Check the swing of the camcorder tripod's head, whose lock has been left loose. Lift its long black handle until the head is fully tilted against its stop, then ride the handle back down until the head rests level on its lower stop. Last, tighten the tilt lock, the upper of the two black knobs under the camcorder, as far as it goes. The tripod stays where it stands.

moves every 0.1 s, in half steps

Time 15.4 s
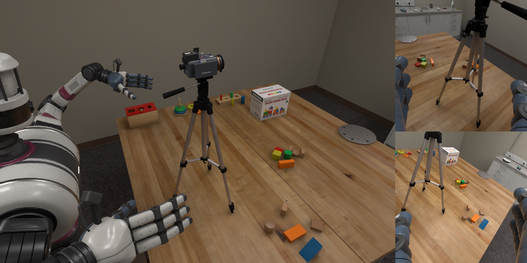C536 R473597321553530579583461459126t500425645i523574647m500574647r477574647e421641228 L436604476592526472472497404126t500576645i523426647m500426647r477426647e316633497

Rt500501500i500499500m500499500r500499500
R501498506502498507500t500509500i500491500m500491500r500491500
R504498515503496517500t500512500i500488500m500488500r500488500
R507496528505494526500t500511499i500489499m500489499r500489499
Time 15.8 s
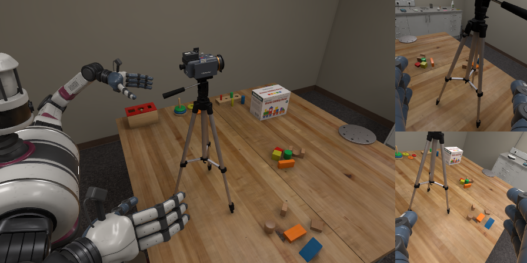C536 R473597323549533581586468460112t500434646i523563647m500563647r477563647e423639228 L436603476592526472472497404126t500576645i523426647m500426647r477426647e316633497

R509494542508492533500t500508499i500490499m500490499r500490499
R511492556508492536500t500507500i500489500m500489500r500489500
R513492569507492538500t500506500i500488500m500488500r500488500
R515490581508492536500t500507500i500488500m500488500r500488500
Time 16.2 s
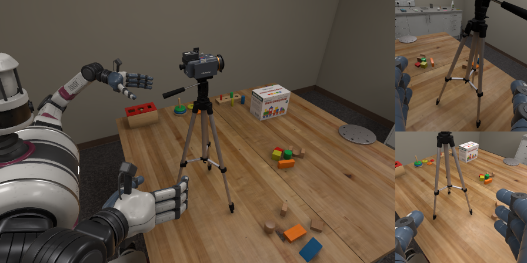C536 R476595336534539586594495465091t500442645i523550647m500550647r477550647e431625229 L436603476592526472472497404126t500576645i523426647m500426647r477426647e316633497

R515490588508492536500t500507500i500488500m500488500r500488500
R514490592508492536500t500508499i500488500m500488500r500488500
R514490592508492536500t500509499i500488500m500488500r500488500
R512490591508492536500t500510500i500488500m500488500r500488500
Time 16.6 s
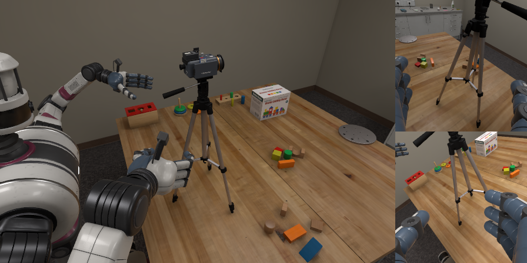C536 R479593356517542589593523471069t500450645i523536647m500536647r477536647e443608236 L436604476592526472472497404126t500576645i523426647m500426647r477426647e316633497

R512488588511494536500t500511500i500495500m500495500r500495500
R512490586511494536500t500511500i500495500m500495500r500495500
R510492584508492536500t500511500i500496500m500496500r500496500
R508492583508492536500t500512500i500497500m500497500r500497500
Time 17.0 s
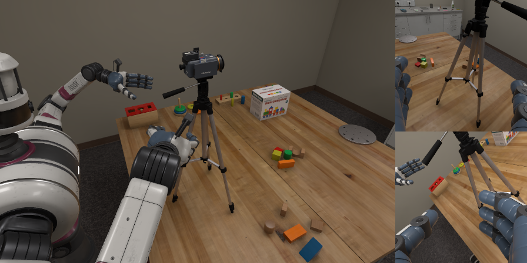C536 R480592372503539592586546478053t500460645i523531647m500531647r477531647e454595248 L436603476592526472472497404126t500576645i523426647m500426647r477426647e316633497

R507492582511492536500t500504500i500497500m500497500r500497500
R506492579511492536500t500513497i500492498m500492498r500492498
R506494576510492537500t500502500i500499500m500499500r500499500
R503494577508492536500t500512498i500496499m500496499r500496499e553516566
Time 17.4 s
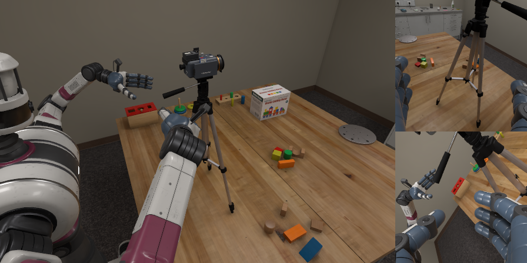C536 R482590392485531594569571487038t500470644i523526646m500526646r477526646e465591262 L436604476592526472472497404126t500576645i523426647m500426647r477426647e316633497

R501496576508492536500t500499501i500504501m500504501r500504501e555532568
R502496571510492537500e552542568
R500496564510494537500e546546566
R500498557508494536500e539552558
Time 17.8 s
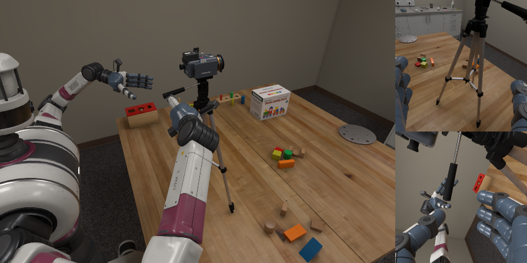C536 R481589407473520594547588495041t500470645i523529647m500529647r477529647e476599277 L436603476592526472472497404126t500576645i523426647m500426647r477426647e316633497

R499498549508492536500e535558558
R499498542510492537500e530564554
R499500534510492537500e523562547
R499500524507494530500e513550532
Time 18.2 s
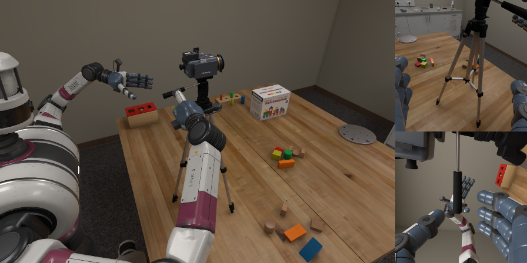C536 R481588416464505593522597503042t500470645i523529647m500529647r477529647e482612288 L436604477592526472472497404126t500576645i523426647m500426647r477426647e316633497

R498502516506496522500e507540520
R498500509505498514500e505526514
hold
hold
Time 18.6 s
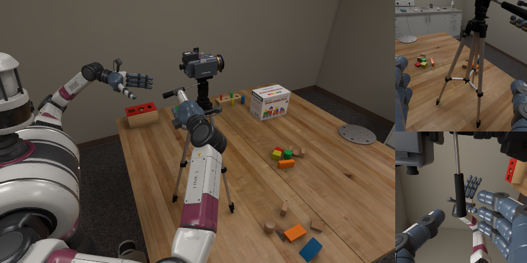C536 R481588417462500593514599506042t500470645i523529647m500529647r477529647e484617292 L436603476592526472472497404126t500576645i523426647m500426647r477426647e316633497

hold
R499500502t500501500i500499500m500499500r500499500
R497500510t500505500i500495500m500495500r500495500
R493500520e505506524
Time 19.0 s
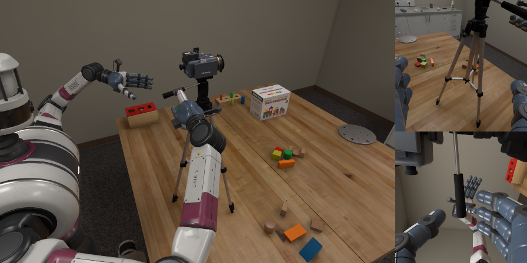C536 R480588419462500593514599506037t500472645i523527647m500527647r477527647e484617292 L436603476592526472472497404126t500576645i523426647m500426647r477426647e316633497

R489498532t500505500i500495500m500495500r500495500e507512535
R485498541t500505500i500495500m500495500r500495500e506510539
R485498544t500507498i500496499m500496499r500496499e506508542 Le502506501
R486500539499500502500t500502500i500498500m500498500r500498500
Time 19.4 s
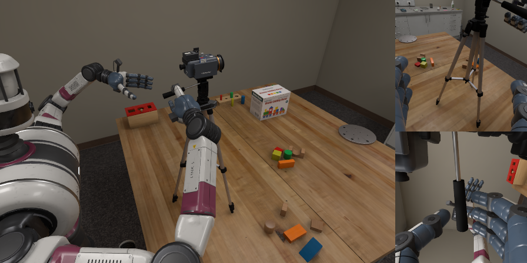C536 R478588427462500593514599506026t500478644i523521646m500521646r477521646e485619300 L436603477592526472472497404126t500576645i523426647m500426647r477426647e316634498

R489500529t500507498i500496499m500496499r500496499
R491500518t500499500i500501500m500501500r500501500
R496500509t500499501i500500501m500500501r500500501
Ri500501501m500501501r500501501
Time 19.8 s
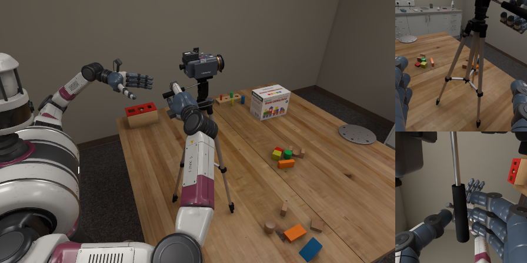C536 R476588431462500593513599505024t500479644i523521646m500521646r477521646e485619305 L436604476592526472472497404126t500576645i523426647m500426647r477426647e316634498

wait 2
Rt500504500i500495500m500495500r500495500
Rt500505500i500494500m500494500r500494500
Rt500505500i500494500m500494500r500494500
Rt500505500i500494500m500494500r500494500
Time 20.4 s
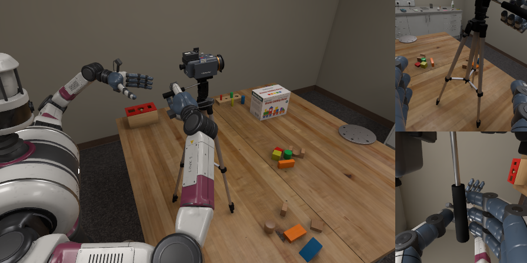C536 R476588431462500593513599505017t500481645i523516647m500516647r477516647e485619304 L436604477592526472472497404126t500576645i523426647m500426647r477426647e316634498

Rt500505500i500494500m500494500r500494500
Rt500501500i500499500m500499500r500499500
Rt500506497i500496498m500496498r500496498
Rt500512495i500494497m500494497r500494497
R500498500t500516493i500491496m500491496r500491496
R500494500498500506500
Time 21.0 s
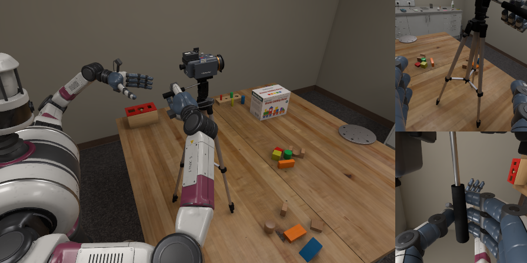C536 R476588431462500593513599505012t500484644i523513647m500514647r477514647e485618304 L436604477592526472472497404126t500576645i523426647m500426647r477426647e316634498

R498486499496500512500i500491497m500491497r500491497
R498476499493500520500e499484504
R500468500490500527500e500486507 Le498494499
R502464501486500532500e498478509
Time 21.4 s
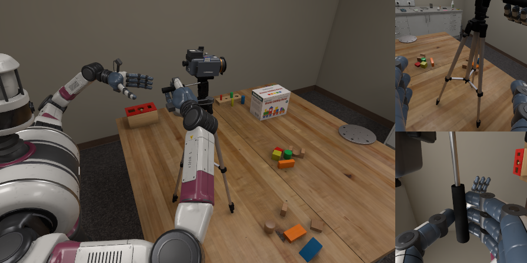C536 R476582431462500593496600499012t500484644i523514647m500514647r477514647e485616305 L436603477592526472472497404126t500576645i523426647m500426647r477426647e316633498

R504462501485500534500e498478509
R506464502485500534500e499486512
R509462504487500535500
R512464504487500535500e498484516
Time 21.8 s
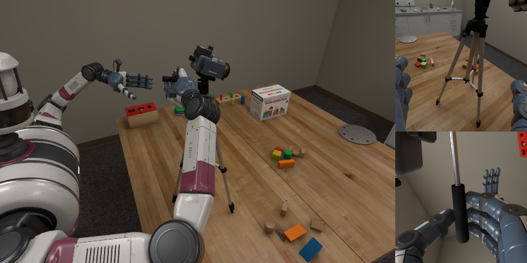C536 R478575431462500592471595488012t500484644i523513647m500513647r477514647e485612308 L436604476592526472472497404126t500576645i523426647m500426647r477426647e316633497

R514466505487502535500e498484516
R515468506486502532500
R515470506487500531500e497482518
R515474506490500527500e497492518
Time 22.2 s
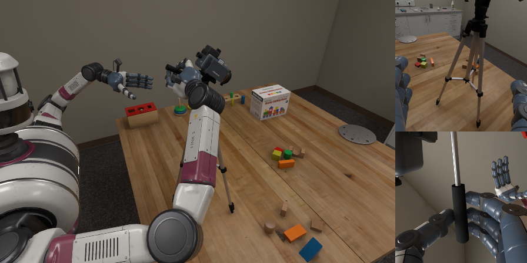C536 R481568433462500593449584479012t500484644i523513647m500513647r477513647e484608311 L436604476592526472472497404126t500576645i523426647m500426647r477426647e316633497

R514480505492500524500e498494516
R512484504493500520500e497490510
R509486504494502515500e498488509
R508490503494502511500e498492506
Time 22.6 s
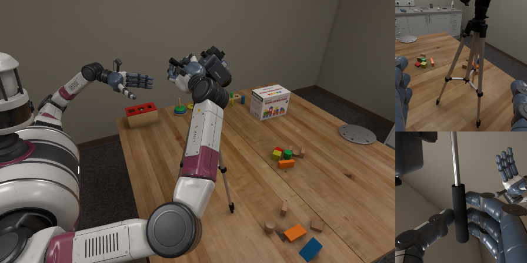C536 R483565434462500593438575475012t500484644i523513647m500513647r477513647e484606314 L436603476592526472472497404126t500576645i523426647m500426647r477426647e316633497

R504494501497500508500e499494504
R502496501
hold
hold
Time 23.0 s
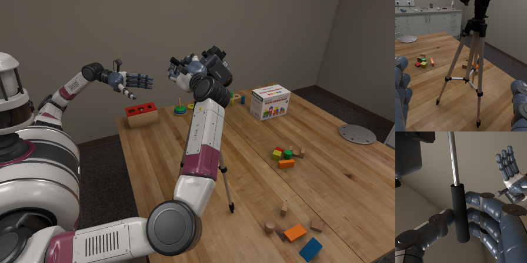C536 R484565434462500593437573474012t500484644i523513647m500514647r477514647e484605315 L436604477592526472472497404126t500576645i523426647m500426647r477426647e316633497

R495502496504500495500
R491506496507500488500
R486516492508500479500
R482526491511500471500
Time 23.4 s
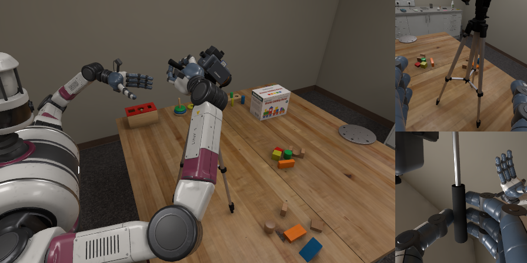C536 R482567433462499593445581478012t500483645i523513647m500513647r477512647e484607314 L436604476592526472472497404126t500576645i523426647m500426647r477426647e316633497

R480532493512500467500
R480536493514500463500
R482538494514500463500
R485540494514500463500
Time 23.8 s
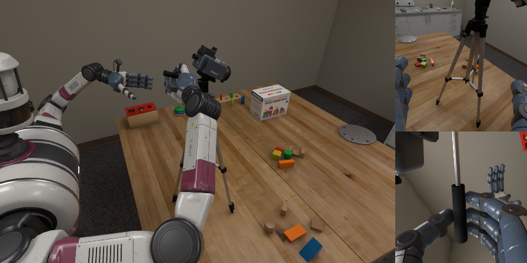C536 R478574431463499593468594488012t500483645i523513647m500513647r477512647e485613310 L436604476592526472472497404126t500576645i523426647m500426647r477426647e316633497

R488540496514500463500
R490540497514498463500
R494540498513498465500
R496538499513500465500
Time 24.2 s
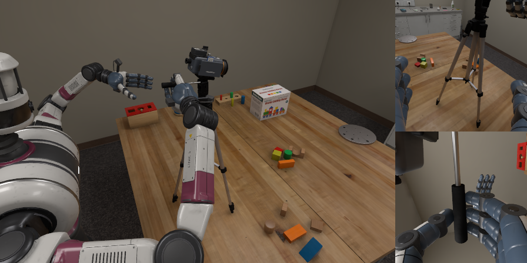C536 R476581431462499593494600498012t500483645i523513647m500513647r477512647e486621309 L436604476592526472472497404126t500576645i523426647m500426647r477426647e316633497

R497536500513500469500
R500532500509500474500
R502524501507500480500
R502518501506500485500
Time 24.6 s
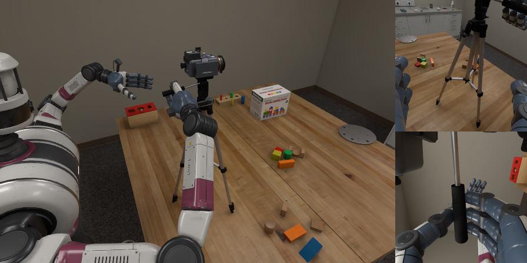C536 R476587431463500593511599505012t500483645i523513647m500513647r477512647e485627309 L436603476592526472472497404126t500576645i523426647m500426647r477426647e316633497

R502514501504500488500
R502510501503500492500
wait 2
Rm500493497r500494497
R500504500498500499500
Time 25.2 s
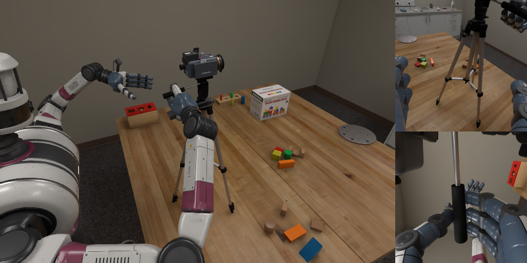C536 R476588431463499593516598507012t500483645i523513647m500512647r477512646e485629309 L436603476592526472472497404126t500576645i523426647m500426647r477426647e316633497

Rt500512495i500493497m500495498r500496498
Rt500504499i500498500m500498500r500499500
Rt500499500i500501500m500501500r500501500
R502504501500498500500t500498500i500502500m500502500r500502500
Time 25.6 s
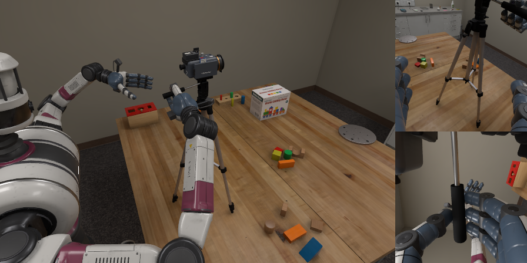C536 R476588430463500593517598507015t500481645i523514647m500513647r477512646e485628309 L436604476592526472472497404126t500576645i523426647m500426647r477426647e316633497

Rt500498500i500504500m500504500r500504500
R499500502t500497499i500505500m500505500r500505500
Rt500494499i500509500m500509500r500509500
Rt500493499r500508500
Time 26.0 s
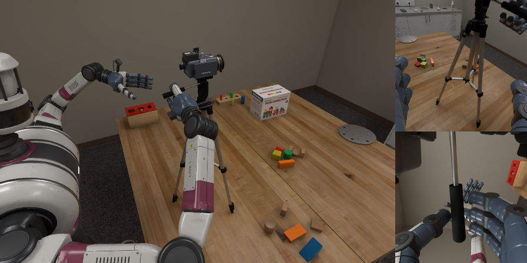C536 R476589431462500592517598507026t500476645i523520647m500519647r477519646e485629309 L436604476592526472472497404126t500576645i523426647m500426647r477426647e316633497

Rt500496500i500505500
Rt500501500
R502500497t500502500
R508500486
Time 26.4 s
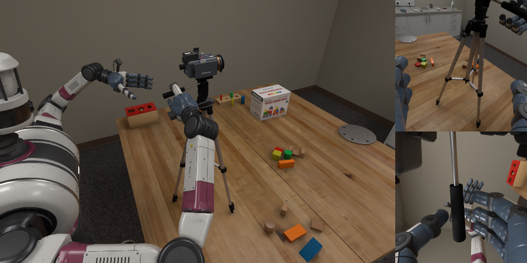C536 R476589430462500592517598507030t500475645i523523647m500523647r477523646e485629309 L436604477592526472472497404126t500576645i523426647m500426647r477426647e316633497

R513498472
R520498460500500497500
R528498456502500494500
R531496458506502482500
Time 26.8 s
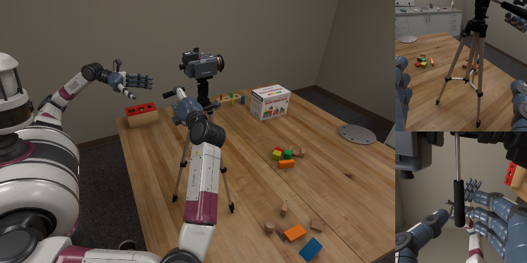C536 R481588422462500593520598508030t500475645i523523647m500523647r477523646e485630304 L436603476592526472472497404126t500576645i523426647m500426647r477426647e316633497

R533496465509502472500
R533496472511502466500
R535496479512502464500e499492484
R536494484513504465500e501484488
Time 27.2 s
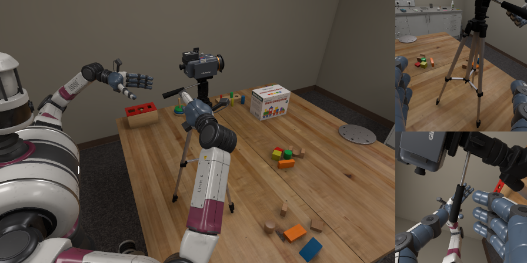C536 R489587416465502594544588515030t500475645i523523647m500523647r477523646e485630300 L436604476592526472472497404126t500576645i523426647m500426647r477426647e316633497

R534494491513504465500e501490496
R532494497513504462500
R533496502513504462500e503490512
R534496508512502464500e502486511
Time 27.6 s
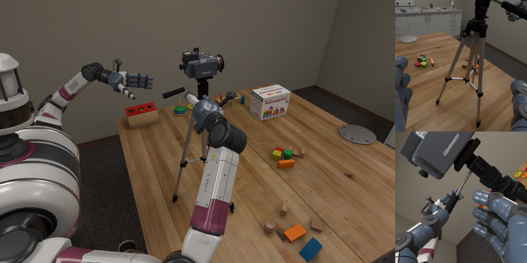C536 R496586415468502595567571521030t500475645i523523647m500523647r477523646e485629301 L436603477592526472472497404126t500576645i523426647m500426647r477426647e316633497

R533496509512504464500
R531496513512504464500
R530496517512504464500e502492521
R529496521512504464500e501484516
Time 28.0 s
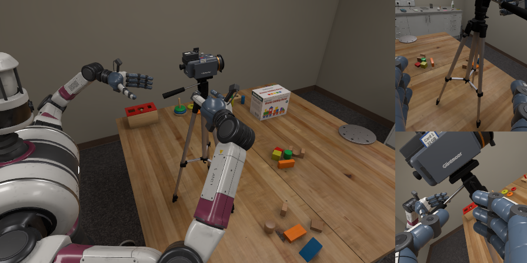C536 R502585418470503595582551524030t500475645i523523647m500523647r477523646e485627305 L436603476592526472472497404126t500576645i523426647m500426647r477426647e316633497

R527496520512504464500
R523498519512504464500
R519498519513504465500
R513500517513504465500e502492511
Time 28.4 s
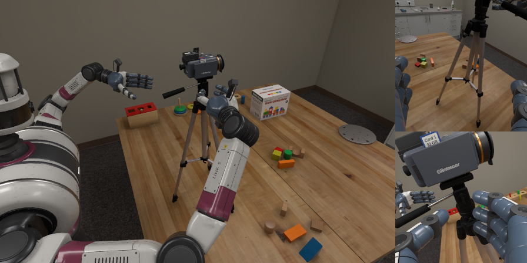C536 R507585423473501596594522526030t500475645i523523647m500523647r477523646e485626310 L436604477592526472472497404126t500576645i523426647m500426647r477426647e316633498

R508498513511504466500e500490503
R507498508510504470500e500496503
R505502506508502479500e499506504
R502500504504502488500e499506502
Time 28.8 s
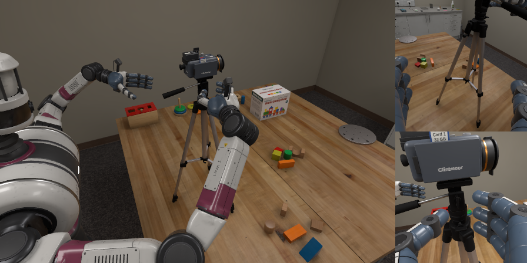C536 R509585425475500597597501525030t500475645i523523647m500523647r477523646e485625311 L436603477592526472472497404126t500576645i523426647m500426647r477426647e316633497

hold
hold
hold
R497500510t500503500i500495499m500495500r500496500
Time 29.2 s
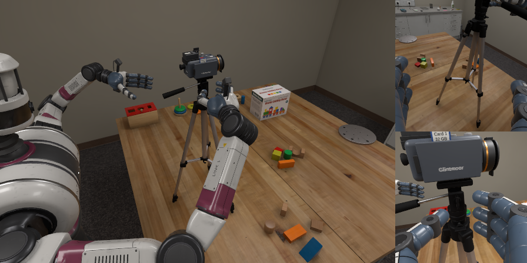C536 R509585425476501597597500524030t500475645i523523647m500523647r477523646e485625311 L436603476592526472472497404126t500576645i523426647m500426647r477426647e316633498

R493500522t500504500i500494499
R487500531t500504500i500494500m500495500r500496500
R486500532503500500500t500504500i500496500m500496500r500496500
R490500527t500504500
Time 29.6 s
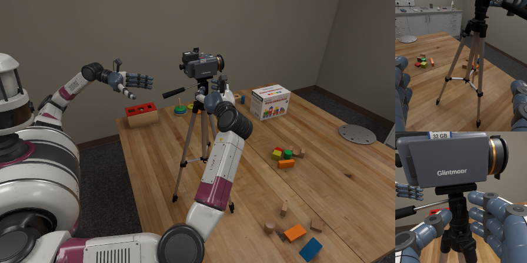C536 R506584431476500597597500524020t500479645i523517647m500517647r477518646e485625315 L436604476592526472472497404126t500576645i523426647m500426647r477426647e316633498

R494500518t500502500r500499500
Rt500507498i500496499m500496499r500497499
Rt500501500i500499500m500499500r500499500
Rt500506498i500496499m500496499r500496499
R500500500t500499501i500501500m500501500r500500501
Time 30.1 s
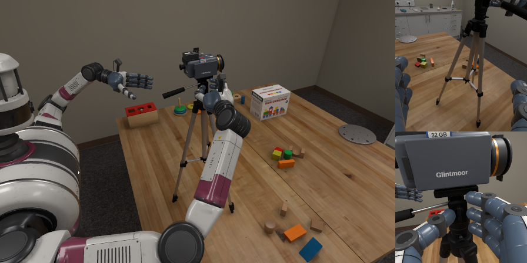C536 R506584433476499597597500524014t500483644i523515646m500515646r477516646e485625317 L436604476592526472472497404126t500576645i523426647m500426647r477426647e316633498

Rt500501501i500497500m500496500r500497500
Rt500502502i500497501m500496501r500497501
Rm500496500r500496500
Rt500504500i500496500m500495500r500495500
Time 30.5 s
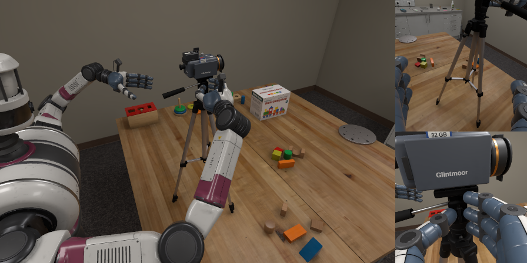C536 R506584433476499597597500524007t500486645i523511647m500510647r477512647e485625317 L436604476592526472472497404126t500576645i523426647m500426647r477426647e316633498

Rt500506500i500495500m500494500r500495500
Rt500501500i500495500r500495500
Ri500495500m500496500r500495500
Rt500506498i500498499m500497498r500498499
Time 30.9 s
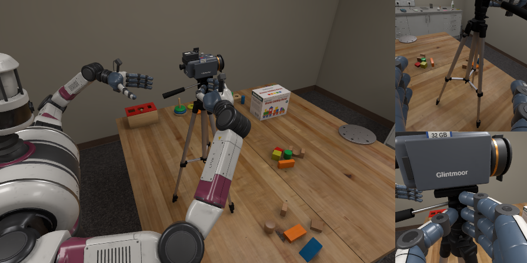C536 R506584433476499597597500524002t500487646i523506647m500507648r477506647e485625317 L436604476592526472472497404126t500576645i523426647m500426647r477426647e316633498

Rt500516493i500494497m500492496r500495497
Rt500524487i500490495m500488494r500491495
R502500501499500502500t500524486i500490495m500485493r500490495
R502500501493500512500t500521488i500492496m500482491
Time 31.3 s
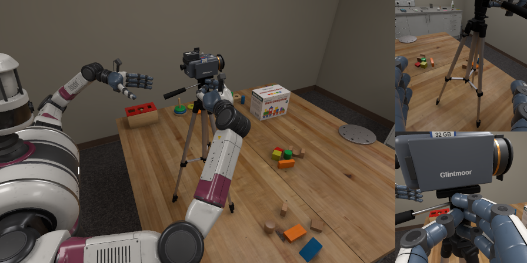C536 R506584433476500597597502524000t500495643i523497642m500510648r477498642e485625317 L436604476592526472472497404126t500576645i523426647m500426647r477426647e316633498

R500500500491500523500i500496498m500479490
R501500498487500531500t500517490m500477489
R501500498485500534500t500516491
R503502500487500535500r500499500
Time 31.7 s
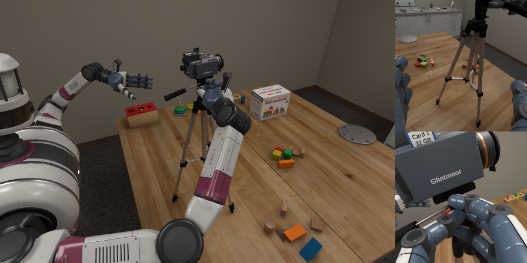C536 R505584433475503597594526523000t500496642i523494641m500510648r477495641e485621316 L436604477592526472472497404126t500576645i523426647m500426647r477426647e316633498

R501502498487500535500
R500502500485500534500
R500502500484500535500m500475488
R500502500484500535500
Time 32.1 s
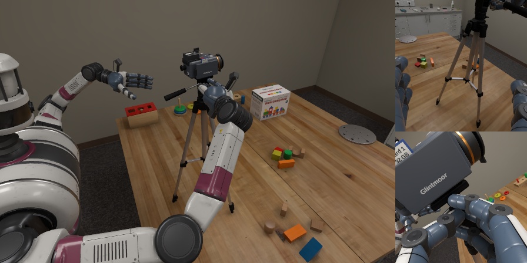C536 R506584433474507596584551519000t500495642i523494641m500510648r477495641e485618316 L436604476592526472472497404126t500576645i523426647m500426647r477426647e316633498

R500504500485500534500
R500504500487500535500
R500504500486500537500
R500504500484500535500e498480499
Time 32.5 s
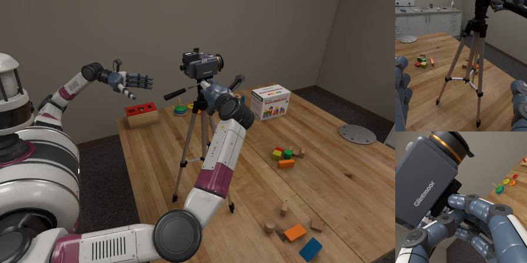C536 R506584433472509596567573512000t500495643i523494641m500510648r477495641e485615317 L436604477592526472472497404126t500576645i523426647m500426647r477426647e316633498

R498504499484500535500
R500504500484500535500
R500504500487498535500
R500504500487498535500
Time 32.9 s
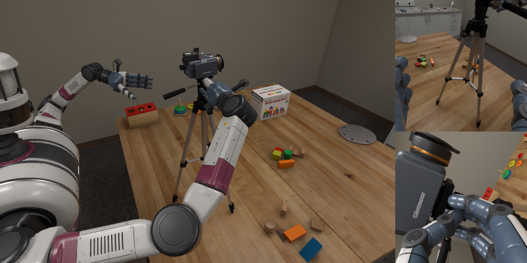C536 R506584433469511594546589504000t500495643i523494641m500510648r477495641e485611317 L436604477592526472472497404126t500576645i523426647m500426647r477426647e316633497

R500504500484500535500
R500504500484500535500
R499504502487500535500t500516491m500475487
R500504500487500535500
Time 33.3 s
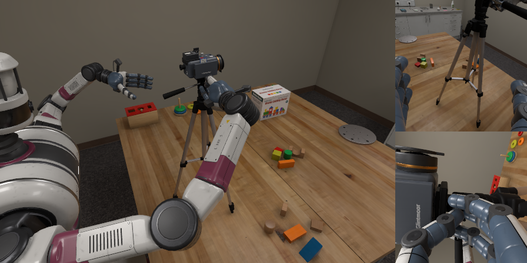C536 R506584433466513593521598494000t500494643i523494641m500509648r477495641e484609319 L436604476592526472472497404126t500576645i523426647m500426647r477426647e316633497

R500504500484500535500e499502514
R500504503484500535500
R500504503487500535500
R500504500487500535500
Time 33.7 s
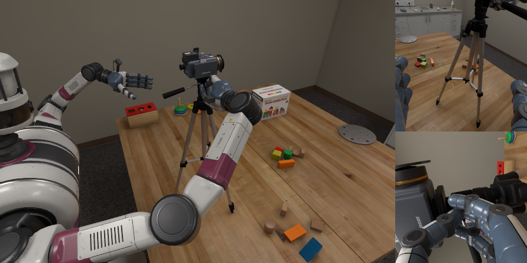C536 R506584433463513592499599485000t500494643i523494641m500509648r477495641e484609321 L436603476592526472472497404126t500576645i523426647m500426647r477426647e316633497

R499502502485498534500e497506518
R500502503487498528500
R500502503492500521500
R500504500496500512500
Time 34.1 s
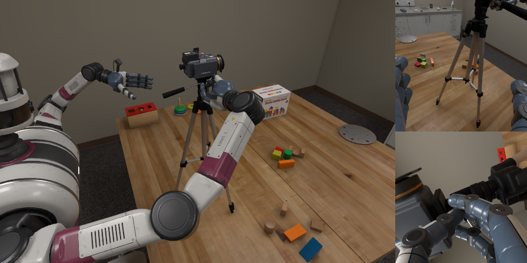C536 R506584433460513591477595477000t500494643i523494641m500510648r477495641e483609324 L436603476592526472472497404126t500576645i523426647m500426647r477426647e316633497

Rt500516492m500474486
R499502502499500502500
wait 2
Rt500513494m500480490
Rt500504498m500493497
Rt500499500i500501500m500501500r500501500
Rt500498500i500502500m500502500r500502500
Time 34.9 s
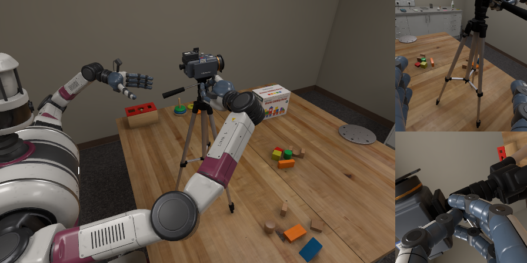C536 R506584433460513591476594476000t500493644i523494641m500511648r477495641e483609324 L436603476592526472472497404126t500576645i523426647m500426647r477426647e316633497

Rt500497500i500504501m500503500r500504501
Rt500496500i500505501m500504500r500505501
Rt500491500i500514503m500506499r500514503
Rt500489500i500515504m500504499r500515504
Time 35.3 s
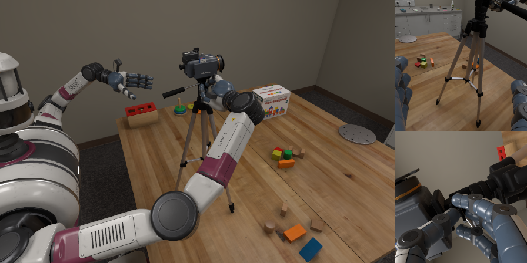C536 R506584433459513590476594476009t500488644i523500642m500515648r477501642e483609324 L436604477592526472472497404126t500576645i523426647m500426647r477426647e316633497

Rt500494501i500514504m500502499r500513504
Ri500509503r500508503
Rr500505502
R502500497i500503501
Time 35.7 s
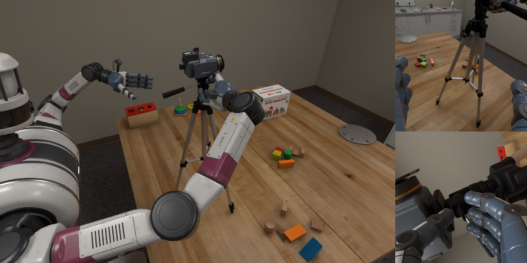C536 R506584433459513590476594476017t500482645i523514646m500517647r477514646e483609324 L436604476592526472472497404126t500576645i523426647m500426647r477426647e316633497

R503500492
R506500485
R512500474
R520500453m500499500
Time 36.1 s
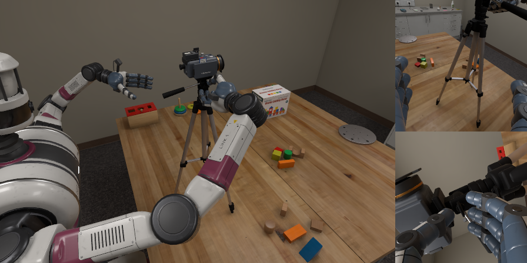C536 R507584430460513591476594476017t500482645i523515646m500517647r477515647e484610322 L436604477592526472472497404126t500576645i523426647m500426647r477426647e316633497

R526500435
R532500419
R536500414
R533500422
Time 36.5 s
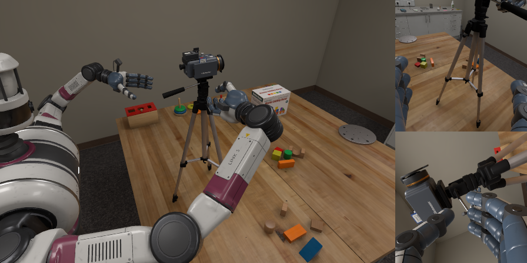C536 R513584416460513591476594476016t500482645i523515646m500516647r477515647e485611311 L436604476592526472472497404126t500576645i523426647m500426647r477426647e316633497

R525500436
R518500456
R512500474
hold
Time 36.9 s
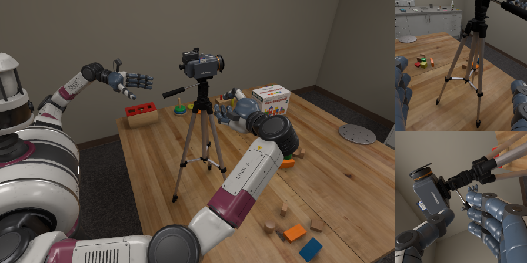C536 R518584403460513591476594476016t500482645i523515646m500516647r477515647e485611306 L436603476592526472472497404126t500576645i523426647m500426647r477426647e316633497

R501500498
hold
hold
hold
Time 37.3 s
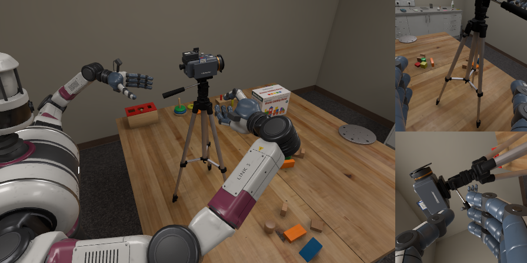C536 R518584403459513591476594476016t500482645i523515646m500516647r477515647e485611306 L436604476592526472472497404126t500576645i523426647m500426647r477426647e316633497

hold
hold
hold
hold
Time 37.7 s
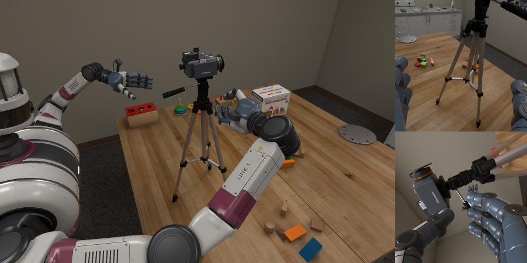C536 R518584403459513590476594476016t500482645i523515646m500516647r477515647e485611306 L436604476592526472472497404126t500576645i523426647m500426647r477426647e316633497

done
